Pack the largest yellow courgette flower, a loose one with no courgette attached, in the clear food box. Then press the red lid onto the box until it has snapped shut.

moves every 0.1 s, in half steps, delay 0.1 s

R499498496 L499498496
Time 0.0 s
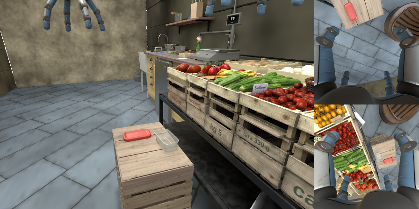C521 R560481380500600500432500573196t500390679i609500679m500609679r391500679e463434352 L420488446500600500568500427195t500610679i610500679m500390679r390500679e323432410

Li503500499r497500499
Li513500495r487500495
Li523500489r477500489
Li529500483r471500483
Li522500484r478500484
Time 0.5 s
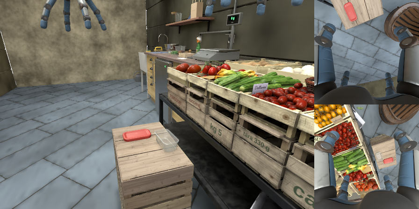C521 R560481380500600500432500573196t500390679i609500679m500609679r391500679e463434352 L420488446500600500568500427195t500610679i628500671m500390679r372500671e323432410

Li511500491r489500491
Li505500496r495500496
Li503500497r497500497
Li505500495m500501500r495500495
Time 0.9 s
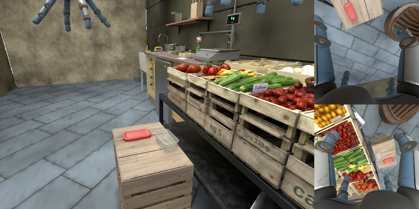C521 R560481380500600500432500573196t500390679i609500679m500609679r391500679e463434352 L420488446500600500568500427195t500610679i643500661m500390679r358500661e323432410

R501500485 L513500495500494500500t500494500i503500497m500506500r497500497
R503500465 L534502494500486500500t500488500m500512500
R503498448 L559506492500478500500t500489500m500512500
R504498437 L577508490500470500500t500491500m500511500
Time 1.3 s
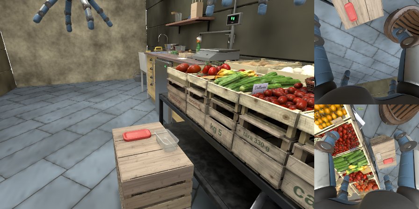C521 R560481375500600500432500573196t500390679i609500679m500609679r391500679e461433352 L425488446500600499573500432180t500600679i646500658m500400679r354500658e329430414

R505500435 L585508489500464500500t500494500m500511500
R504498433 L588510491499464498500t500495500m500511500
R504498433 L590510490499464498500t500494500m500511500
R502498434 L588510491499464498500t500493500m500511500e574492542
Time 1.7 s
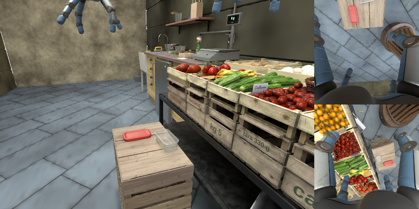C521 R561481361500600500432500573196t500390679i609500679m500609679r391500679e460432351 L444491444500600498589499454158t500591679i646500658m500414679r354500658e345424424

R502498434 L590510490499464498500t500492500m500511500e575522550
R502498434 L589510488499464498500t500492500m500512500e576526548
R502498434 L587512489501464497500t500492500m500512500
R504498433 L588510491501464497500t500492500m500512500
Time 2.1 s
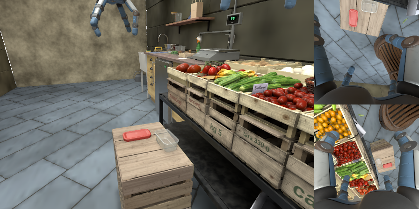C521 R562481347500600501432500573196t500390679i609500679m500609679r391500679e460430351 L464494442501600497598499481134t500581679i646500658m500428679r354500658e362426433

R504498437 L589510488499464498500t500492500m500512500
R504500450 L589510488499464498500t500492500m500512500
R501500468 L590510490501464497500t500491500m500511500e581522527
R499498485 L588510491501464497500t500489500m500506500e582540529
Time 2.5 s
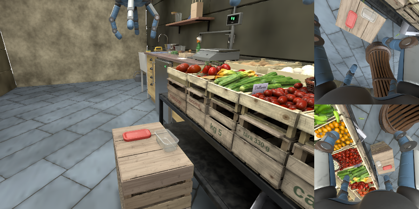C521 R563481336500600500432500573196t500390679i609500679m500609679r391500679e462428350 L484497441502600497599499510109t500571679i646500658m500442679r354500658e381426438

L586512491499464498500t500488500m500504500
L588512491499464498500t500488500
L589510488499464498500t500497499i499500501m500506499r501500501
L588510486501464497500t500490497i494500505m500516495r506500505
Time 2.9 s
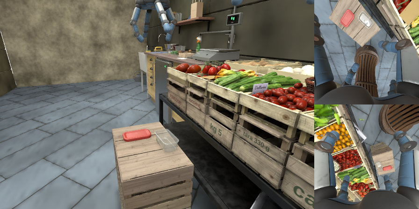C521 R563481335500600500432500573196t500390679i609500679m500609679r391500679e461428350 L504500440503600497593499538088t500556679i646500658m500448679r354500658e400428441

L587510489501464497500t500498499i501500500m500501499r499500500
L588512491499464498500t500492499i498500502m500504499r502500502
L586516491499464498500t500501502i503500497m500491503r497500497
L585518489501464497500t500501501m500493502
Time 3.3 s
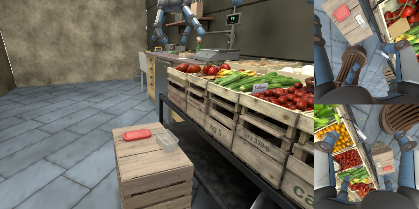C521 R563481335500600500432500573196t500390679i609500679m500609679r391500679e461428350 L524503438504600497578499562075t500550678i644500659m500455677r356500659e419429439

L587518489501464497500r498500498
L587520489501464497500
L585522489501464497500
L584524492499464498500
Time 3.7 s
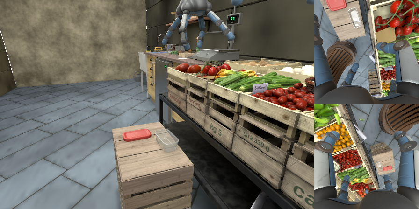C521 R563481335500600500432500573196t500390679i609500679m500609679r391500679e461428350 L543508436505600498557499582084t500552679i646500657m500448679r354500657e438432435

L584524492499464498500
L583526490501464497500
L583528490501464497500
L581528491501464497500
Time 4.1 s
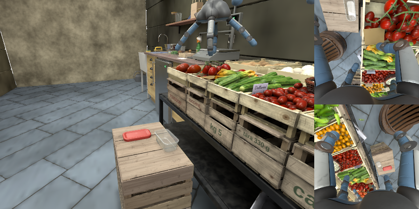C521 R563481335500600500432500573196t500390679i609500679m500609679r391500679e461428350 L562514434506600498532500595084t500552679i646500657m500448679r354500657e456438428

L569526491501470497500
L551518493501478497500
L528510496501486497500
hold
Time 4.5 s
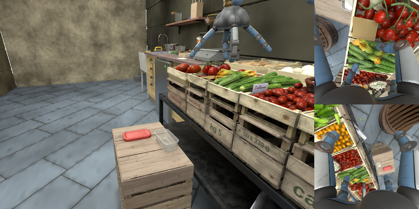C521 R563481335500600500432500573196t500390679i609500679m500609679r391500679e461428350 L576519433506600499512501599084t500552679i646500657m500448679r354500657e468442421

hold
hold
hold
hold
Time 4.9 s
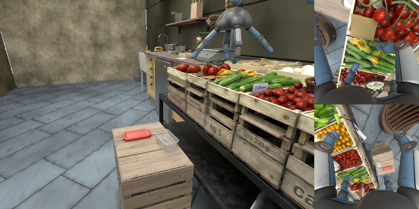C521 R563481335500600500432500573196t500390679i609500679m500609679r391500679e461428350 L576519433507600499510500599084t500552679i646500657m500448679r354500657e467442421

hold
R502498493 L500496494
hold
hold
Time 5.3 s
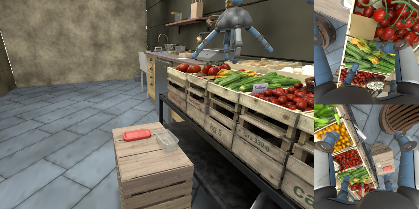C521 R563481335500600500432500573196t500390679i609500679m500609679r391500679e461428350 L576519433507600499511500599084t500552679i646500657m500448679r354500657e467442421

hold
L499502498498500501500t500497500m500503500
L499506498496500501500t500492500m500509500
L499510498494502502500t500489500m500512500
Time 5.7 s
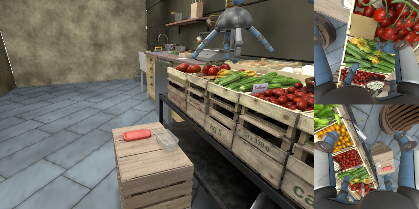C521 R563481335500600500432500573196t500390679i609500679m500609679r391500679e461428350 L576520433507600498511501599081t500550679i646500657m500450679r354500657e468443421

L500512500494502500500t500489500m500512500
L500514500494500500500t500489500m500512500
L498514501494500500500t500489500m500512500
L500512500492500501500t500498499i499500502m500504498r501500501
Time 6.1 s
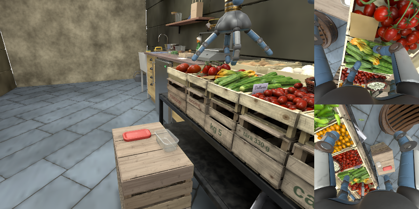C521 R563481335500600500432500573196t500390679i609500679m500609679r391500679e461428350 L577523433506600493511506599051t500535679i646500657m500464679r354500657e469447421

L498512501492500501500t500497499i497500503m500506498r505500504
L499512498494500502500t500497500i500500501m500503500r499500500
L500512500494500502500t500497500i499500501m500503500r501500501
L500512500494500500500i495500504m500503499r505500504
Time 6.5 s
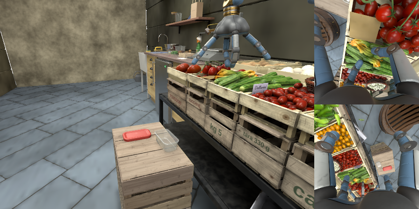C521 R563481335500600500432500573196t500390679i609500679m500609679r391500679e461428350 L576526434505599487511512599040t500530678i645500659m500471678r355500658e471451420

L500512500494502500500t500501500i501500499m500499500r499500499
L499508498494502500500t500498499i499500501m500503499r500500501
L499506496t500499501i504500497m500499501r496500497
L499510496t500499500i501500499m500501500r499500499
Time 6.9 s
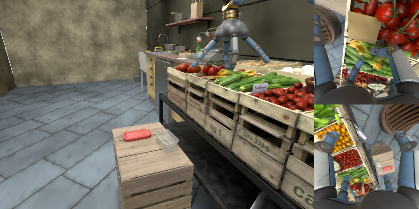C521 R563481335500600500432500573196t500390679i609500679m500609679r391500679e461428350 L577529434505598482512517598037t500529678i644500660m500473677r356500659e472454420

L499514496t500499500i497500503m500502500r504500503
L500514494i501500499m500501500r499500499
L500512494t500498499i497500502m500502499r502500502
L500508494t500500501i503500498m500498501r497500497
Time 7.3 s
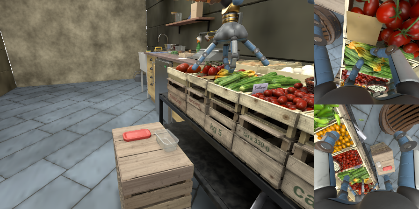C521 R563481335500600500432500573196t500390679i609500679m500609679r391500679e461428350 L577532434505598482512517598035t500528678i644500659m500474678r356500659e472455420

L499504496t500501501
hold
Lt500502501
Lt500499501m500502501
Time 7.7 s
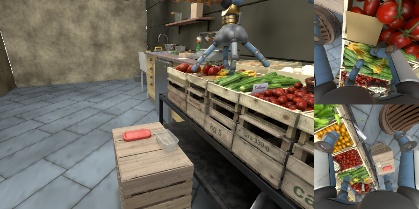C521 R563481335500600500432500573196t500390679i609500679m500609679r391500679e461428350 L577533434505598483512517598036t500528678i645500658m500472679r355500658e472456420

Lt500496500m500504500
Lt500495500m500505500
Lt500495500m500506500
Lt500495500m500505500
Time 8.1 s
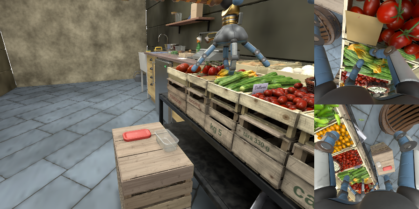C521 R563481335500600500432500573196t500390679i609500679m500609679r391500679e461428350 L577533434505598483512517598028t500524679i646500658m500476679r354500657e472456420

Lt500495500m500506500
Lt500495500m500501499
Lt500495500m500500499
Lt500495500
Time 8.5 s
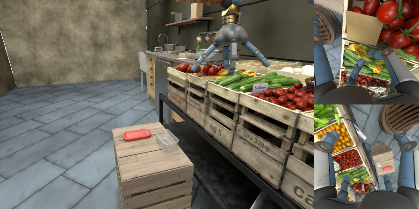C521 R563481335500600500432500573196t500390679i609500679m500609679r391500679e461428350 L577533434505598482512517598020t500518679i646500658m500479679r354500657e472456420

Lt500495500
Lt500499499m500502499
Lt500498498i497500503m500507497r502500502
Li494500505r504500504
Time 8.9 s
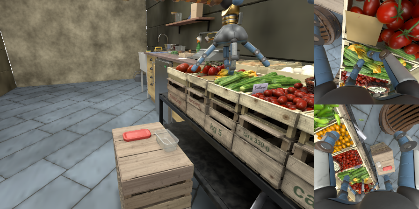C521 R563481335500600500432500573196t500390679i609500679m500609679r391500679e461428350 L577533434505598482512517598017t500515679i646500658m500478679r354500657e472456420

Li492500506r505500505
L499498496i493500506m500505498r507500506
Lt500497499i493500505r507500506
Li494500504
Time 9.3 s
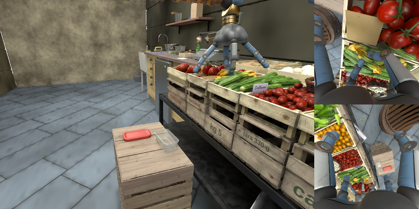C521 R563481335500600500432500573196t500390679i609500679m500609679r391500679e461428350 L577533434505598482512517598015t500515679i638500664m500480679r361500663e472456420

Li498500502r502500502
Li498500501r499500499
hold
Li503500498
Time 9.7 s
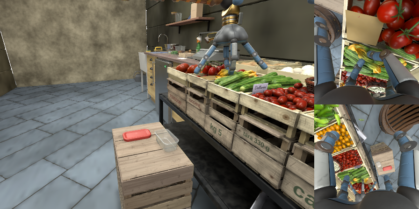C521 R563481335500600500432500573196t500390679i609500679m500609679r391500679e461428350 L577533434505598482512517598015t500514679i632500669m500480679r364500666e472456420

hold
hold
hold
L497486499
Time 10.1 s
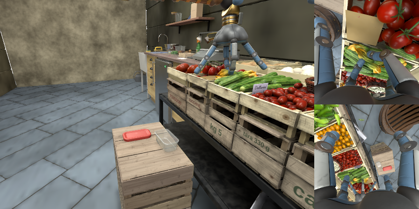C521 R563481335500600500432500573196t500390679i609500679m500609679r391500679e461428350 L577533434505598482512517598015t500514679i636500666m500480679r365500667e472456420

L496470499
L492448496
L485432493500498500500
L471426495501494502500
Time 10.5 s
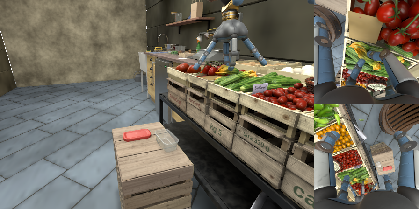C521 R563481335500600500432500573196t500390679i609500679m500609679r391500679e461428350 L576525434505598482512517598014t500514679i636500666m500480679r365500667e470450421

L458434500501490502500
L440456510501480504500
L424480518504470505500
L417494523504466505500
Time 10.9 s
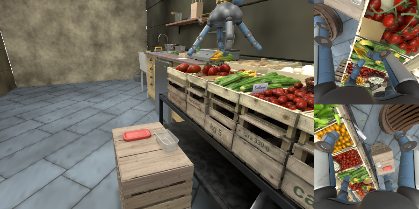C521 R563481334500600500432500573196t500390679i609500679m500609679r391500679e461428350 L565514436505599485500515599014t500514679i636500666m500480679r365500667e455440429

L415498523504466505500
L415498523505466507500
L414498521505466507500
L414498521504466505500
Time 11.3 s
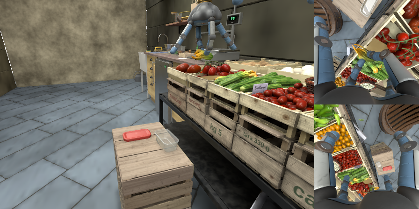C521 R563481335500600500432500573196t500390679i609500679m500609679r391500679e461428350 L546513442505599491473510596014t500514679i636500666m500480678r365500667e437433436

L415500523504466505500
L419502522505466507500
L424506520505466507500
R501500496 L430514518504466505500
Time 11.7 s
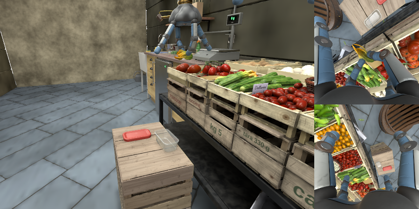C521 R563481335500600500432500573196t500390679i609500679m500609679r391500679e462428350 L528514447503600496448505585014t500514679i636500666m500480678r365500667e421426438

L436522518504468505500
L442532516504468505500
L444546515504468505500
L448564516501472504500
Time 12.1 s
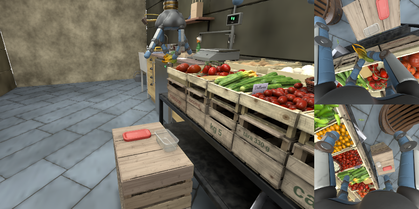C521 R563481334500600500432500573196t500390679i609500679m500609679r391500679e462428350 L514521452501600499428501569014t500514679i636500666m500480678r365500667e412424439

L455582516501478502500e479544518
L466596512500480500500
L477600508500482500500
L487602505500482500500
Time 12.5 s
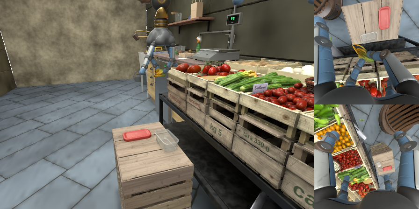C521 R563481335500600500432500573196t500390679i609500679m500609679r391500679e462428350 L505540456500600499417500555014t500514679i636500666m500480678r365500667e408434442

L492602503502482499500
L493602505502484499500
L495602504500484500500
L498604505500484500500
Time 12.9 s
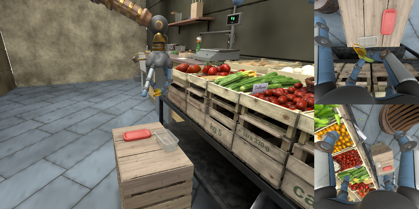C521 R563481334500600500432500573196t500390679i609500679m500609679r391500679e462428350 L503564457500600499410500544014t500514679i636500666m500480678r365500667e412447445

L502604506502486499500
L508602504502492499500
L511600502
L516600503
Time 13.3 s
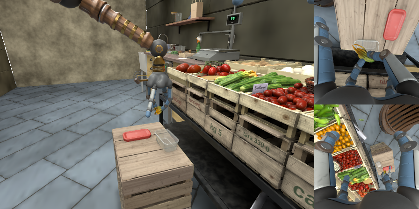C521 R563481335500600500432500573196t500390679i609500679m500609679r391500679e462428350 L504587459499600499407500536014t500514679i636500666m500480678r365500667e418463445

L518594504
L516574503
L511548500
L504522499
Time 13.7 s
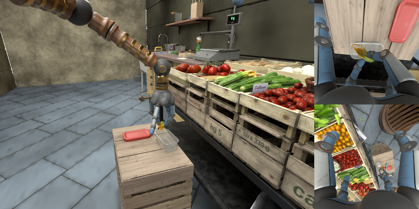C521 R563481335500600500432500573196t500390679i609500679m500609679r391500679e462428350 L507607460499600499407500536014t500514679i636500666m500480678r365500667e425476443

hold
hold
hold
hold
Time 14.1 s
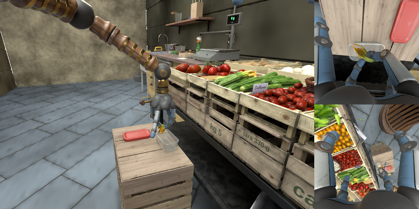C521 R563481334500600500432500573196t500390679i609500679m500609679r391500679e461428350 L507608460500600499407500536014t500514679i636500666m500480678r365500667e425476443

hold
L502496499t500497498m501503499
hold
hold
L501498497
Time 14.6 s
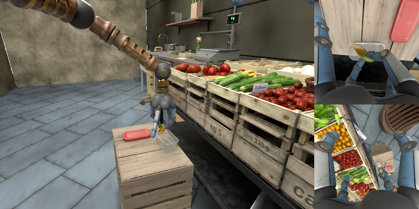C521 R563481334500600500432500573196t500390679i609500679m500609679r391500679e462428350 L508608460500600499407500536014t500513678i636500666m500480679r365500667e425476443

hold
hold
L511516500502504499500
L521536505502510499500
L525546506502514499500
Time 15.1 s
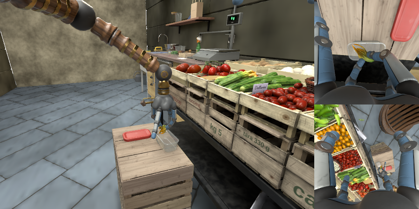C521 R563481334500600500432500573196t500390679i609500679m500609679r391500679e462428350 L510613461500600500408500540014t500513678i636500666m500480679r365500667e428480442

L522548507502514499500m500505498
L511546502502514499500
L504542499502512499500
L499538498
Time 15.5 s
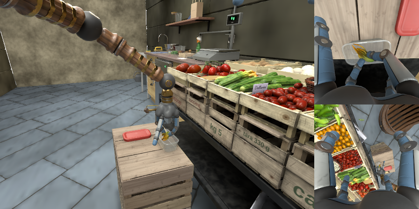C521 R563481335500600500432500573196t500390679i609500679m500609679r391500679e461428350 L513623462500600500413500549013t500514678i636500666m500481679r365500667e433489438

L499536498502502499500
L499532498
L499526498t500499500i501500499m500502499r498500498
L499516496m500501500r499500499
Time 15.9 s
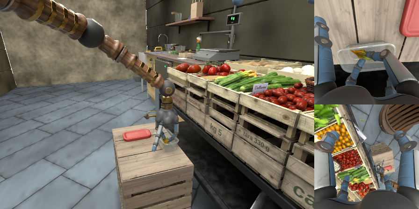C521 R563481334500600500432500573196t500390679i609500679m500609679r391500679e461428350 L513631462500600500413500550012t500513678i636500666m500482678r366500667e435495436

Lt500501500i501500500m500499500r499500500
Lt500502500m500497501
Lt500503500m500496501
Lt500503500m500496500r499500500
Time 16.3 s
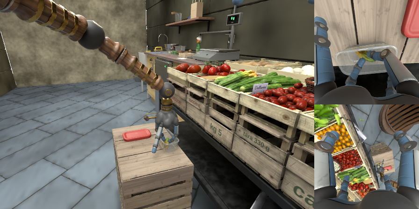C521 R563481335500600500432500573196t500390679i609500679m500609679r391500679e461428350 L513632462500600500413500550015t500515678i636500666m500480679r366500667e435496436

Lt500503500m500496500r502500502
Lr501500501
Lr499500500
hold
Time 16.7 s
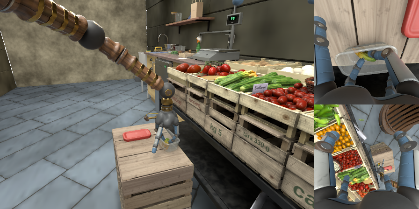C521 R563481334500600500432500573196t500390679i609500679m500609679r391500679e462428350 L513632462500600500413500550022t500518678i636500666m500477679r366500667e435496436

L499494498t500503500i501500499r497500497
L499478498i506500496m500502500r493500494
L499458498t500503501i508500494r494500496
L499440498i507500494m500501500
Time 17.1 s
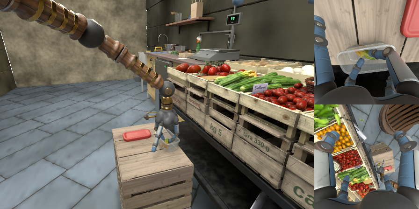C521 R563481335500600500432500573196t500390679i609500679m500609679r391500679e461428350 L513627462500600501413500550024t500521678i641500662m500478679r363500666e434492437

L494432496498502501500i504500496r495500495
L480430492498508501500i503500498r493500494
L468434488500512500500
L468448488500512500500r496500496
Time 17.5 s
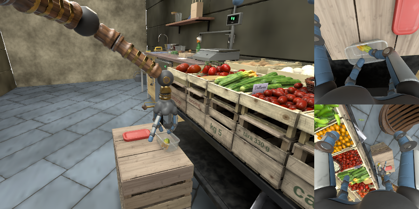C521 R563481334500600500432500573196t500390679i609500679m500609679r391500679e462428350 L509613461500600501416500554024t500522679i646500658m500478679r356500659e427480442

L477464489498508501500
L487482494498504501500
hold
Lr499500500
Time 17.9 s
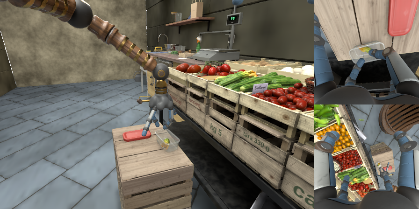C521 R563481334500600500432500573196t500390679i609500679m500609679r391500679e462428350 L506608460500600500418500558024t500522679i646500658m500478679r355500657e423475443

hold
Lt500501500
Lt500513504i495500504m500487504r506500505
Lt500540509i484500512m500459509r517500513
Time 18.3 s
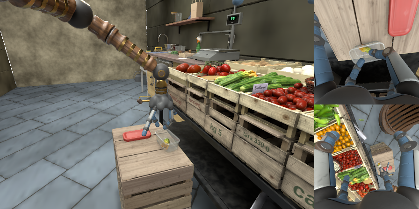C521 R563481334500600500432500573196t500390679i609500679m500609679r391500679e462428350 L506608460500600500418500557031t500526680i645500659m500475680r355500659e423475443

Lt500567505i473500518m500434505r528500518
Lt500567496i471500516m500435498r529500516
Lt500545491i479500510m500451491r520500509
Lt500522493
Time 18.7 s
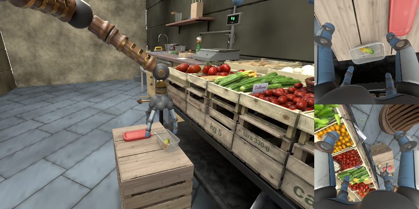C521 R563481335500600500432500573196t500390679i609500679m500609679r391500679e462428350 L506609460500600500418500557181t500603682i613500678m500402683r387500678e423476443

hold
hold
hold
L491496505500508500500t500493500i497500500m500503500r503500500
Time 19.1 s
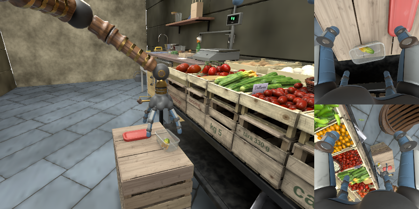C521 R563481334500600500432500573196t500390679i609500679m500609679r391500679e462428350 L506608460500600500418500557195t500611679i610500679m500391679r390500679e423476443

L481496513500518500500t500487500i491500500m500508500r509500500
L473496520500528500500t500488500i488500500m500512500r512500500
L466498523500534500500t500492500i489500500m500511500r512500500
L461498526500536500500t500495500i490500500m500510500r510500500
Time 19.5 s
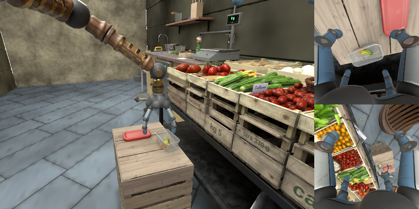C521 R563481335500600500432500573196t500390679i609500679m500609679r391500679e462428350 L500608464500600500431500572174t500597679i597500679m500403679r403500679e418475444

L461498528502536499500t500495500i496500500m500504500r505500500
L463498528503536501500t500496500i496500500m500503500r503500500
L464498525501536502500t500502500i495500500m500505500r506500500
L464500525500536500500t500503500i499500500m500501500r501500500
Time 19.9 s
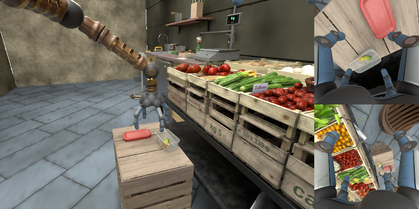C521 R563481334500600500432500573196t500390679i609500679m500609679r391500679e462428350 L492608471500600500454500589164t500593679i590500679m500409679r410500679e412475445

L463504528500536500500t500501500i500500499m499500500r501500500
L464508525500536500500t500495500i496500501m500504501r504500501
L466510525500538500500t500497500i501500500m500499500r499500500
L467512522500538500500m500499500
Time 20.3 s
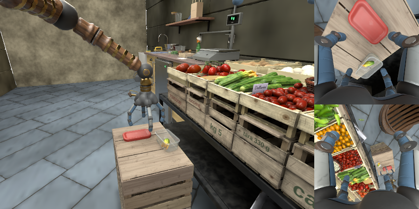C521 R563481335500600500432500573196t500390679i609500679m500609679r391500679e462428350 L484611477500600500482501598160t500591679i589500679m500411680r412500679e406478445

L468512524503536501500m500498499
L467516522503536501500
L469518521500536500500
L469522521500536500500
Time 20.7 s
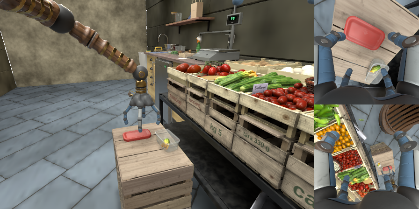C521 R563481334500600500432500573196t500390679i609500679m500609679r391500679e462428350 L477615482500600500510500599162t500591679i591500679m500409679r410500679e402481445

L471524521502536499500
L472526518502536499500t500499499
L476526515500534500500
L479522514501526502500
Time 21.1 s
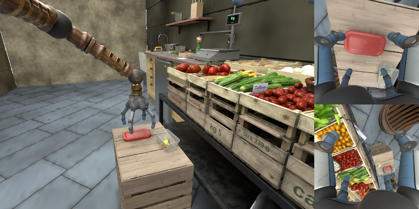C521 R563481335500600500432500573196t500390679i609500679m500609679r391500679e462428350 L471621487500600500537500593161t500591679i591500679m500409679r410500679e400487444

L486514509503518501500
L494506502502510499500
hold
hold
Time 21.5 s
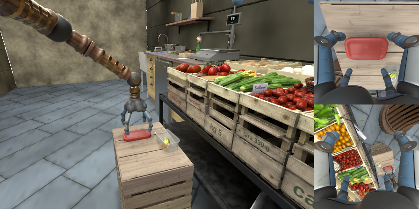C521 R563481334500600500432500573196t500390679i609500679m500609679r391500679e462428350 L469623488500600500546500589161t500590678i591500679m500409679r410500679e399488444

L499518498500502500500t500497500i498500500m500503500r502500500
L497542497t500497501i497500501m500504501r503500501
L499550496500502500500t500494501i492500501m500509501r509500501
L499546498502504499500t500497500i496500500m500504500r504500500
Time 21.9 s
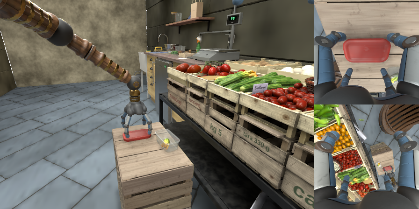C521 R563481335500600500432500573196t500390679i609500679m500609679r391500679e462428350 L469631488500600499547501588153t500587679i587500680m500414679r414500680e402495442

L499538496i498500499m500504499r503500499
L497526497t500499499i498500499m500504499r503500499
L499512498t500498500i496500500m500505500r504500500
Lt500496500i495500500m500506500r505500500
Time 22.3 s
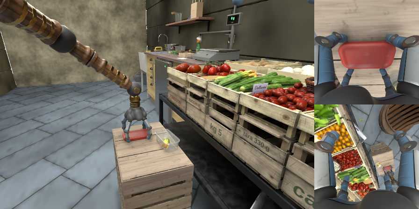C521 R563481334500600500432500573196t500390679i609500679m500609679r391500679e462428350 L469637488500600500548500588146t500584678i585500679m500418678r416500679e404499441

Lt500496500i494500500r506500500
Lt500499500m500501500
Lt500501500i494500500r506501500
L501504496i494500501r507501501
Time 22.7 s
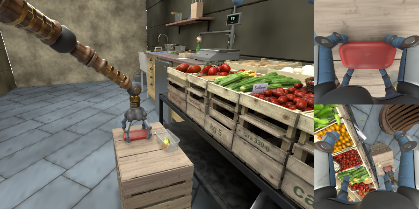C521 R563481334500600500432500573196t500390679i609500679m500609679r391500679e462428350 L469637489500600500548500588144t500582679i582500678m500419678r419499678e404499441

Li494500501
Li494500501
L499500496
L501484496r501500500
L501464497500496500500t500497500i497500500m500503500r503500500
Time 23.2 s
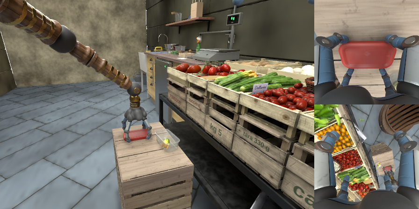C521 R563481335500600500432500573196t500390679i609500679m500609679r391500679e462428350 L469636488500600500548500588144t500583679i580500679m500419678r421500679e403498441

L503448497500482500500t500493500i494500500m500508500r508500500
L506446494500470500500t500490500i489500500m500513500r513500500
L508448493500466500500t500490500i487500500m500513500r514501500
L510450492500464500500
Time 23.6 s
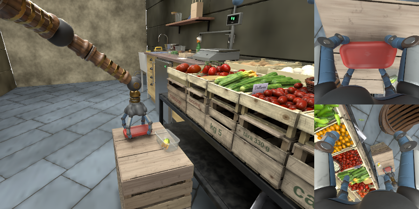C521 R563481334500600500432500573196t500390679i609500679m500609679r391500679e462428350 L470626488500600500533500594139t500581678i577500679m500422678r422499679e401489444

L510452492500464500500
L512454492498466501500i490499499e501480504
L515458488498466501500m502511500r512503500e503486503
L517464488500464500500
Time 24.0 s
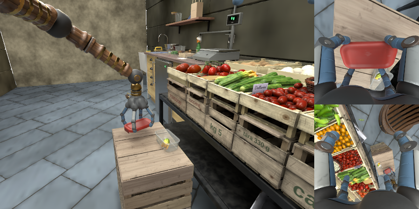C521 R563481335500600500432500573196t500390679i609500679m500609679r391500679e462428350 L473617486500600500507500600138t500581679i576500679m499423679r423499679e400482445

L523470486500464500500
L526474484500466500500
L531482481500466500500
L533486480500466500500i490497500r511504500
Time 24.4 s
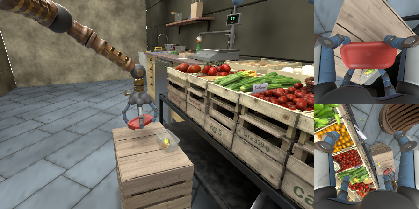C521 R563481334500600500432500573196t500390679i609500679m500609679r391500679e462428350 L478611484500600500479500598138t500581679i576501679m499423679r423499679e402478446

L536492477500466500500
L538496476500466500500
L542498475500466500500
L542498475500464500500
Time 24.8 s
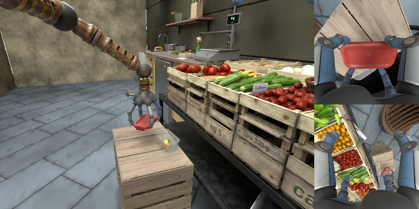C521 R563481335500600500432500573196t500390679i609500679m500609679r391500679e462428350 L486610479500600500453500589138t500581679i576500679m499423679r423499679e409478445

L541500473500464500500
L542500475500466500500m503511500r512505499
L542500475500466500500
L542500475500466500500
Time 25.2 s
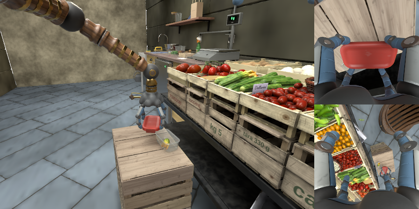C521 R563481335500600500432500573196t500390679i609500679m500609679r391500679e462428350 L496610474499600500431500572138t500581679i576500679m499423679r423499679e417479444

L542500475502466499500
L542498475502466499500
L540498475500466500500
L538500476499466498500
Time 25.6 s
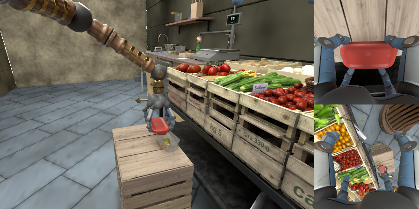C521 R563481334500600500432500573196t500390679i609500679m500609679r391500679e462428350 L505611469499600500414499551138t500581679i576500679m500423679r423499679e425479442

L531500479501474497500
L520498485502484499500
L510498492500492500500
hold
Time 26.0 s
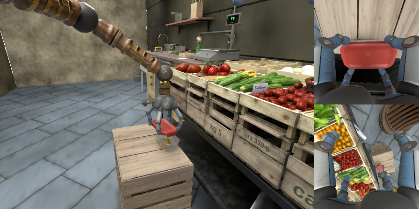C521 R563481334500600500432500573196t500390679i609500679m500609679r391500679e461428350 L511611465500600500406500535138t500581679i576500679m500423679r423499679e429480441

Lm504511500r512506500
hold
L501498496
L502508489499500492500
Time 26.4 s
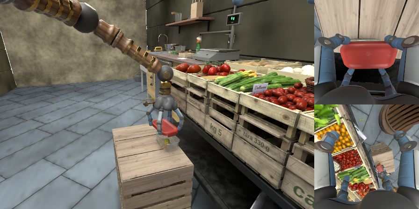C521 R563481335500600500432500573196t500390679i609500679m500609679r391500679e461428350 L511611465500600500406500535138t500581679i576500679m500423679r423500679e429480441

L502520480499502484500
L502524480498502482500
L500522483497502484500
L500522489
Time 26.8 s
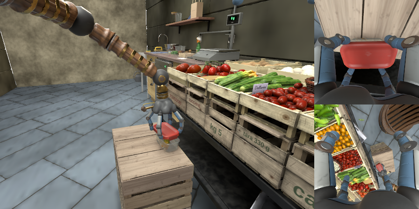C521 R563481335500600500432500573196t500390679i609500679m500609679r391500679e462428350 L512617462512599498407512536138t500581679i576500679m500423679r423500679e422484442

L500522494
L501516496r512507499
L499508498502500499500
L499502498
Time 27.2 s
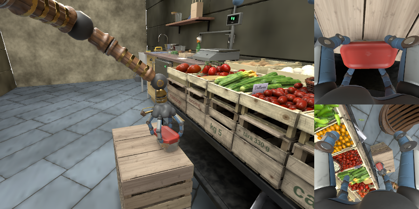C521 R563481334500600500432500573196t500390679i609500679m500609679r391500679e462428350 L512621461513599498408513536138t500581678i576500679m500424679r423500679e423487442

L501500497
L503500497
L507500495
L511498494
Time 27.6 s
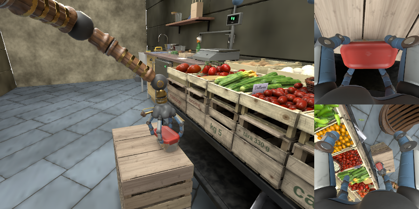C521 R563481335500600500432500573196t500390679i609500679m500609679r391500679e462428350 L513621461513599499408512536138t500581678i576500679m500424679r423500679e424487441

L512498492
L508502493501500502500
L506504494502500506500
L506508494501500510500
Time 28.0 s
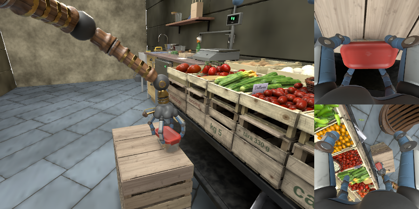C521 R563481334500600500432500573196t500390679i609500679m500609679r391500679e462428350 L515621460510599500407510536138t500582678i576500679m500424679r423501679e427487441

L507510495502500512500
L507512495501500515500
L507514495498500513500m503508500
hold
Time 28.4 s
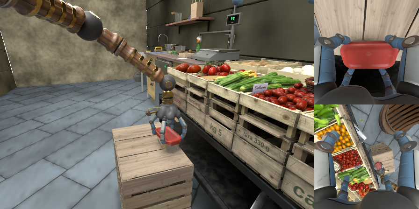C521 R563481334500600500432500573196t500390679i609500679m500609679r391500679e462428350 L516622460500600500407500536137t500582678i576501679m502425679r423501679e435488438

hold
Li491497500m500506500r511504500
R499498498
hold
L501502497i491499500
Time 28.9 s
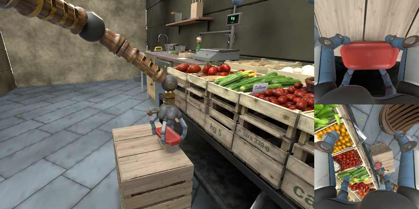C521 R563481334500600500432500573196t500390679i609500679m500609679r391500679e462428350 L516622460499600500407499536137t500583678i576500679m502426679r423501678e436489438

L499498498
L497494497499502496500
L495490498497504492500
L495490498496506489500i492500500m500507500r512505500
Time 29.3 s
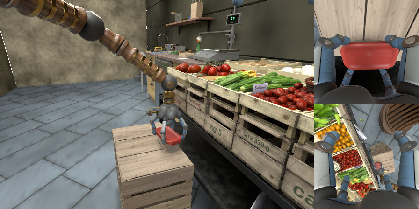C521 R563481335500600500432500573196t500390679i609500679m500609679r391500679e462428350 L516622460502600499407502537137t500582678i575500679m501425679r422501679e434488439

L495490498498506488500
hold
R501500496 L499496498499500496500
Li492501500
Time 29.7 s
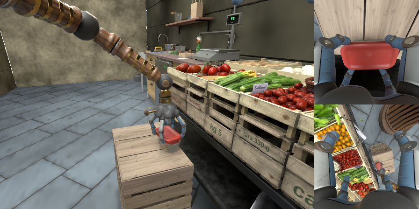C521 R563481335500600500432500573196t500390679i609500679m500609679r391500679e461428350 L515621460508600498408508540137t500582678i575500679m501425679r422501679e429487440

hold
Li492502500m499507500r513504500
L499500496503500501500
L498502494
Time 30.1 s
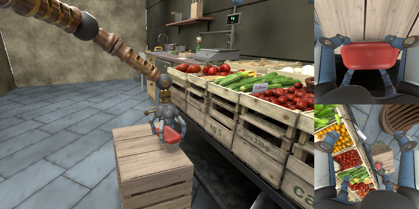C521 R563481335500600500432500573196t500390679i609500679m500609679r391500679e461428350 L515621460508600498408508539137t500582678i575500679m500425679r422501679e429487440

L501502496503498501500
L501502497
L503500497
L505498496
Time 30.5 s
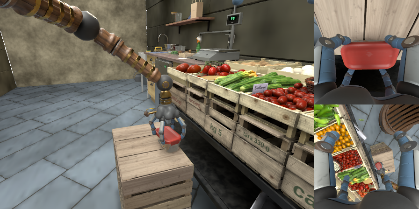C521 R563481335500600500432500573196t500390679i609500679m500609679r391500679e461428350 L515622459507600499408507539137t500582678i575500679m500425679r422501679e430487440

L507498495
L506498494
L504498494
L505498496
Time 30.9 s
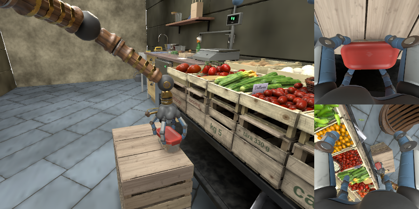C521 R563481335500600500432500573196t500390679i609500679m500609679r391500679e461428350 L517622459507600500408507539136t500582678i575500679m500426679r422501679e431487440

hold
Li493502500m499506499r514504499
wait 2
L499500496499502498500t500490501r512504500
L500500494
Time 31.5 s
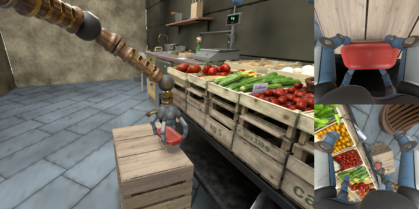C521 R563481335500600500432500573196t500390679i609500679m500609679r391500679e461428350 L517622459507600499408507539136t500582678i575501679m500426679r422501679e431487439

hold
L502500493r514504499
L502500493498502501500
L502502493
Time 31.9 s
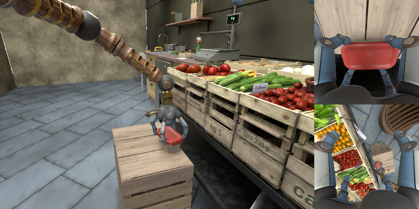C521 R563481335500600500432500573196t500390679i609500679m500609679r391500679e461428350 L517622458508600500408507539136t500582679i575501679m500426679r422501679e431487439

L501504496499500503500m499505500r513503500
L501504496499500504500
L502506495498500507500
L501508496499500509500
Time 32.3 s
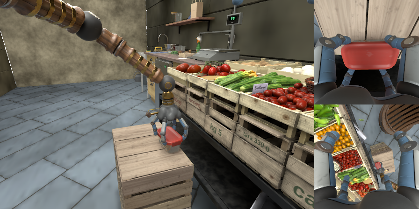C521 R563481335500600500432500573196t500390679i609500679m500609679r391500679e462428350 L517622458505600500408504540136t500582679i574501679m500426679r422501679e434488438

L501508496499500509500
L501508496498502507500
hold
L499502496496500501500
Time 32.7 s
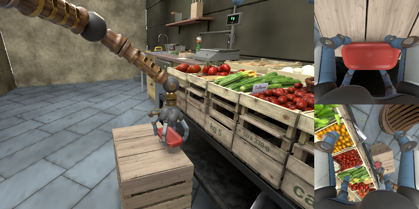C521 R563481334500600500432500573196t500390679i609500679m500609679r391500679e461428350 L518624458499600501408499540136t500581679i574502679m499426679r422501679e438489437

hold
hold
L497502499496500501500
L497504499494500502500
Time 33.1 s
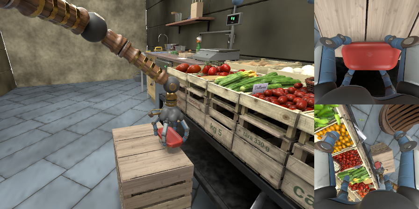C521 R563481335500600500432500573196t500390679i609500679m500609679r391500679e461428350 L518624458499600501408499540136t500581679i574502679m499426679r422500679e438489437

L499504498493500505500
L499506498491500505500
L499508498491500505500
L497508499491500503500
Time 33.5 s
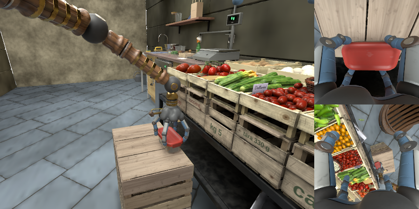C521 R563481334500600500432500573196t500390679i609500679m500609679r391500679e461428350 L518624458497600498408498540135t500581679i574502680m499426679r422500679e440491435

Lt499491500i495499500m501505500r514506500
Lt499491500r512506500
hold
hold
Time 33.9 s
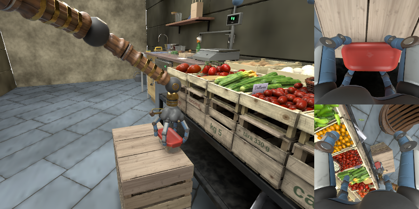C521 R563481335500600500432500573196t500390679i609500679m500609679r391500679e461428350 L518625458495600494408498540135t500581679i573502679m499426679r423499679e440493435

Lt499493500i496499500m501504500r509504500
Lt500498500i499500500m500501500r503502500
Lt500501500i501500500m500499500r499500500
Lt500501500i502500500m500499500
Lt500502500i502500500m500498500r498501500
Lt500502500i503500500m500497500r498501500
Lt500505500i508500500m500493500r494501500
Li509499500m501492500r494501500
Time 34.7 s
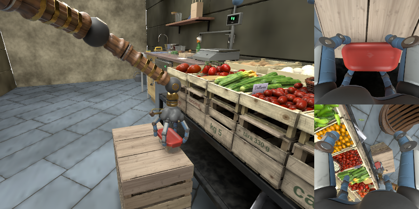C521 R563481335500600500432500573196t500390679i609500679m500609679r391500679e461428350 L518625458496600494408498540141t500584679i576502679m499423679r420499679e440493435

Lt500502500r496501500
Lt500498500i503499499r499500499
Li501499499
L501496497
L501494497
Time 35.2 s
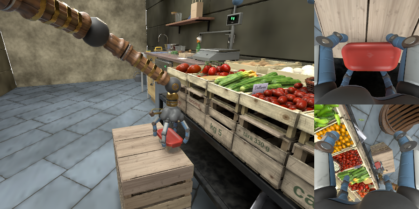C521 R563481335500600500432500573196t500390679i609500679m500609679r391500679e461428350 L518625458496600494408498540149t500585679i584501679m500416679r415500679e440493435

L499488498504500499500
L499482498507498495500
L497472499509498495500
L497468497509498495500t500497500i497500500m500503500r504500500
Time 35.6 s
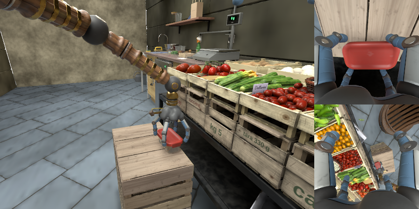C521 R563481335500600500432500573196t500390679i609500679m500609679r391500679e461428350 L518623458498600497408499539149t500585679i584500679m500416679r415500678e438488437

L496470501t500491500i491500500m500509500r509500500
L496478506t500488500i487500500m500512500r513500500
L495488510t500491500i487500500m500512500r513500500
L496496508t500495500i488500500m500512500r513500500
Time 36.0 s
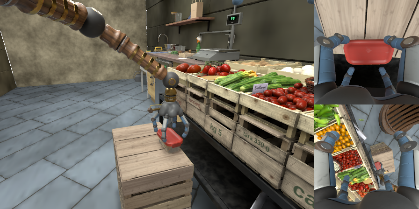C521 R563481335500600500432500573196t500390679i609500679m500609679r391500679e461428350 L517617459500600500408499538129t500575679i574500679m500426679r426500678e436484439

L497498503t500496500i488500500m500512500r512500500
L500498500t500494500i495500500m500505500r505500500
Lt500489500i495500500m500505500r505500500
L499500498t500498500i496500500m500504500
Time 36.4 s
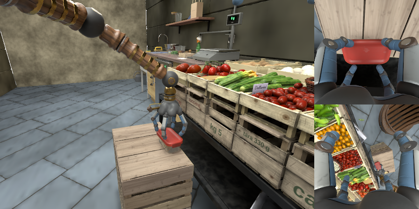C521 R563481335500600500432500573196t500390679i609500679m500609679r391500679e461428350 L517617461500600500408499538111t500568679i563500679m500437679r437500678e436485439

L499500498t500496499i490500499m500510499r510500499
L499500498t500496500i499500500m500502500r501500500
Lt500496500i498500500m500502500r502500500
L499500498i503500501m500497501r497500501
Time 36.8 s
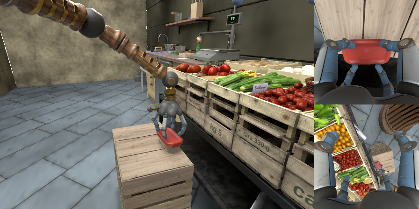C521 R563481335500600500432500573196t500390679i609500679m500609679r391500679e461428350 L517618461499600500408499538099t500561679i557500678m500443678r443500678e436485439

L499504498t500499500
L499510498
L499514498
L499520496m500499500
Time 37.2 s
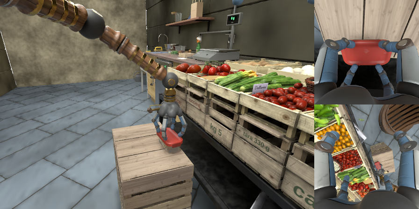C521 R563481334500600500432500573196t500390679i609500679m500609679r391500679e461428350 L517619461500600500408500538099t500560679i559501679m500441679r441500679e436486438

L499528496r499500500
L499532496i500499500
L497532497
L496528495i500498501m499498501r498500501
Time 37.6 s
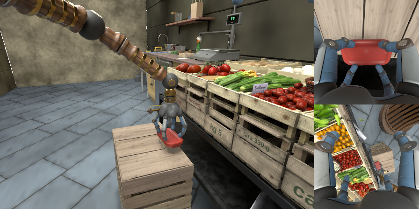C521 R563481334500600500432500573196t500390679i609500679m500609679r391500679e462428350 L517620461500600500408500538099t500560678i560501678m501441678r441500678e437488437

L496512495
L494488496
L483454495r498500502
L471420495r499500501
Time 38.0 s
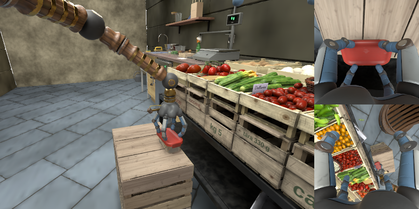C521 R563481335500600499432500573196t500390679i609500679m500609679r391500679e462428350 L516618461500600500408500538100t500560679i560499679m500440679r440500679e434483440

L450410496r501500500
L435420497i500501500m500501500
L430430501e430446518
L434436500e431456514
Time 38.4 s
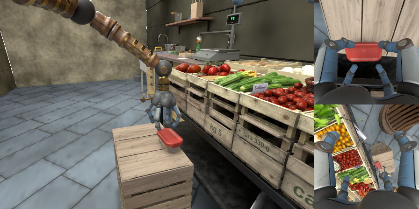C521 R563481334500600500432500573196t500390679i609500679m500609679r391500679e461428350 L505601461500600501408500538100t500560679i560500679m500440679r440500679e420467445

Re505502502 L451450498498500501500e448466508
L468464499
L482482498
hold
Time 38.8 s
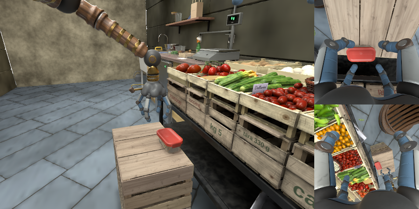C521 R563481335500600500432500573196t500390679i609500679m500609679r391500679e462428350 L495591461500600501408500538100t500560679i560500679m500440679r440500679e411460446

hold
hold
hold
hold
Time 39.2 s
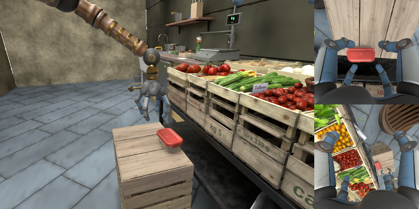C521 R563481335500600500432500573196t500390679i609500679m500609679r391500679e462428350 L495591461500600500408500538100t500560679i560500679m500440679r440500679e411460446

hold
hold
hold
hold
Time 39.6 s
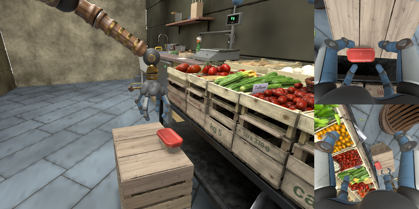C521 R563481335500600500432500573196t500390679i609500679m500609679r391500679e462428350 L495591461500600500408500538100t500560679i560500679m500440679r440500679e411460446

hold
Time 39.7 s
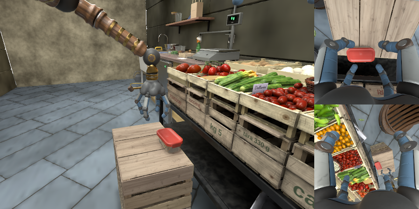C521 R563481335500600500432500573196t500390679i609500679m500609679r391500679e462428350 L495591461500600500408500538100t500560679i560500679m500440679r440500679e411460446

hold
hold
hold
hold
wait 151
done
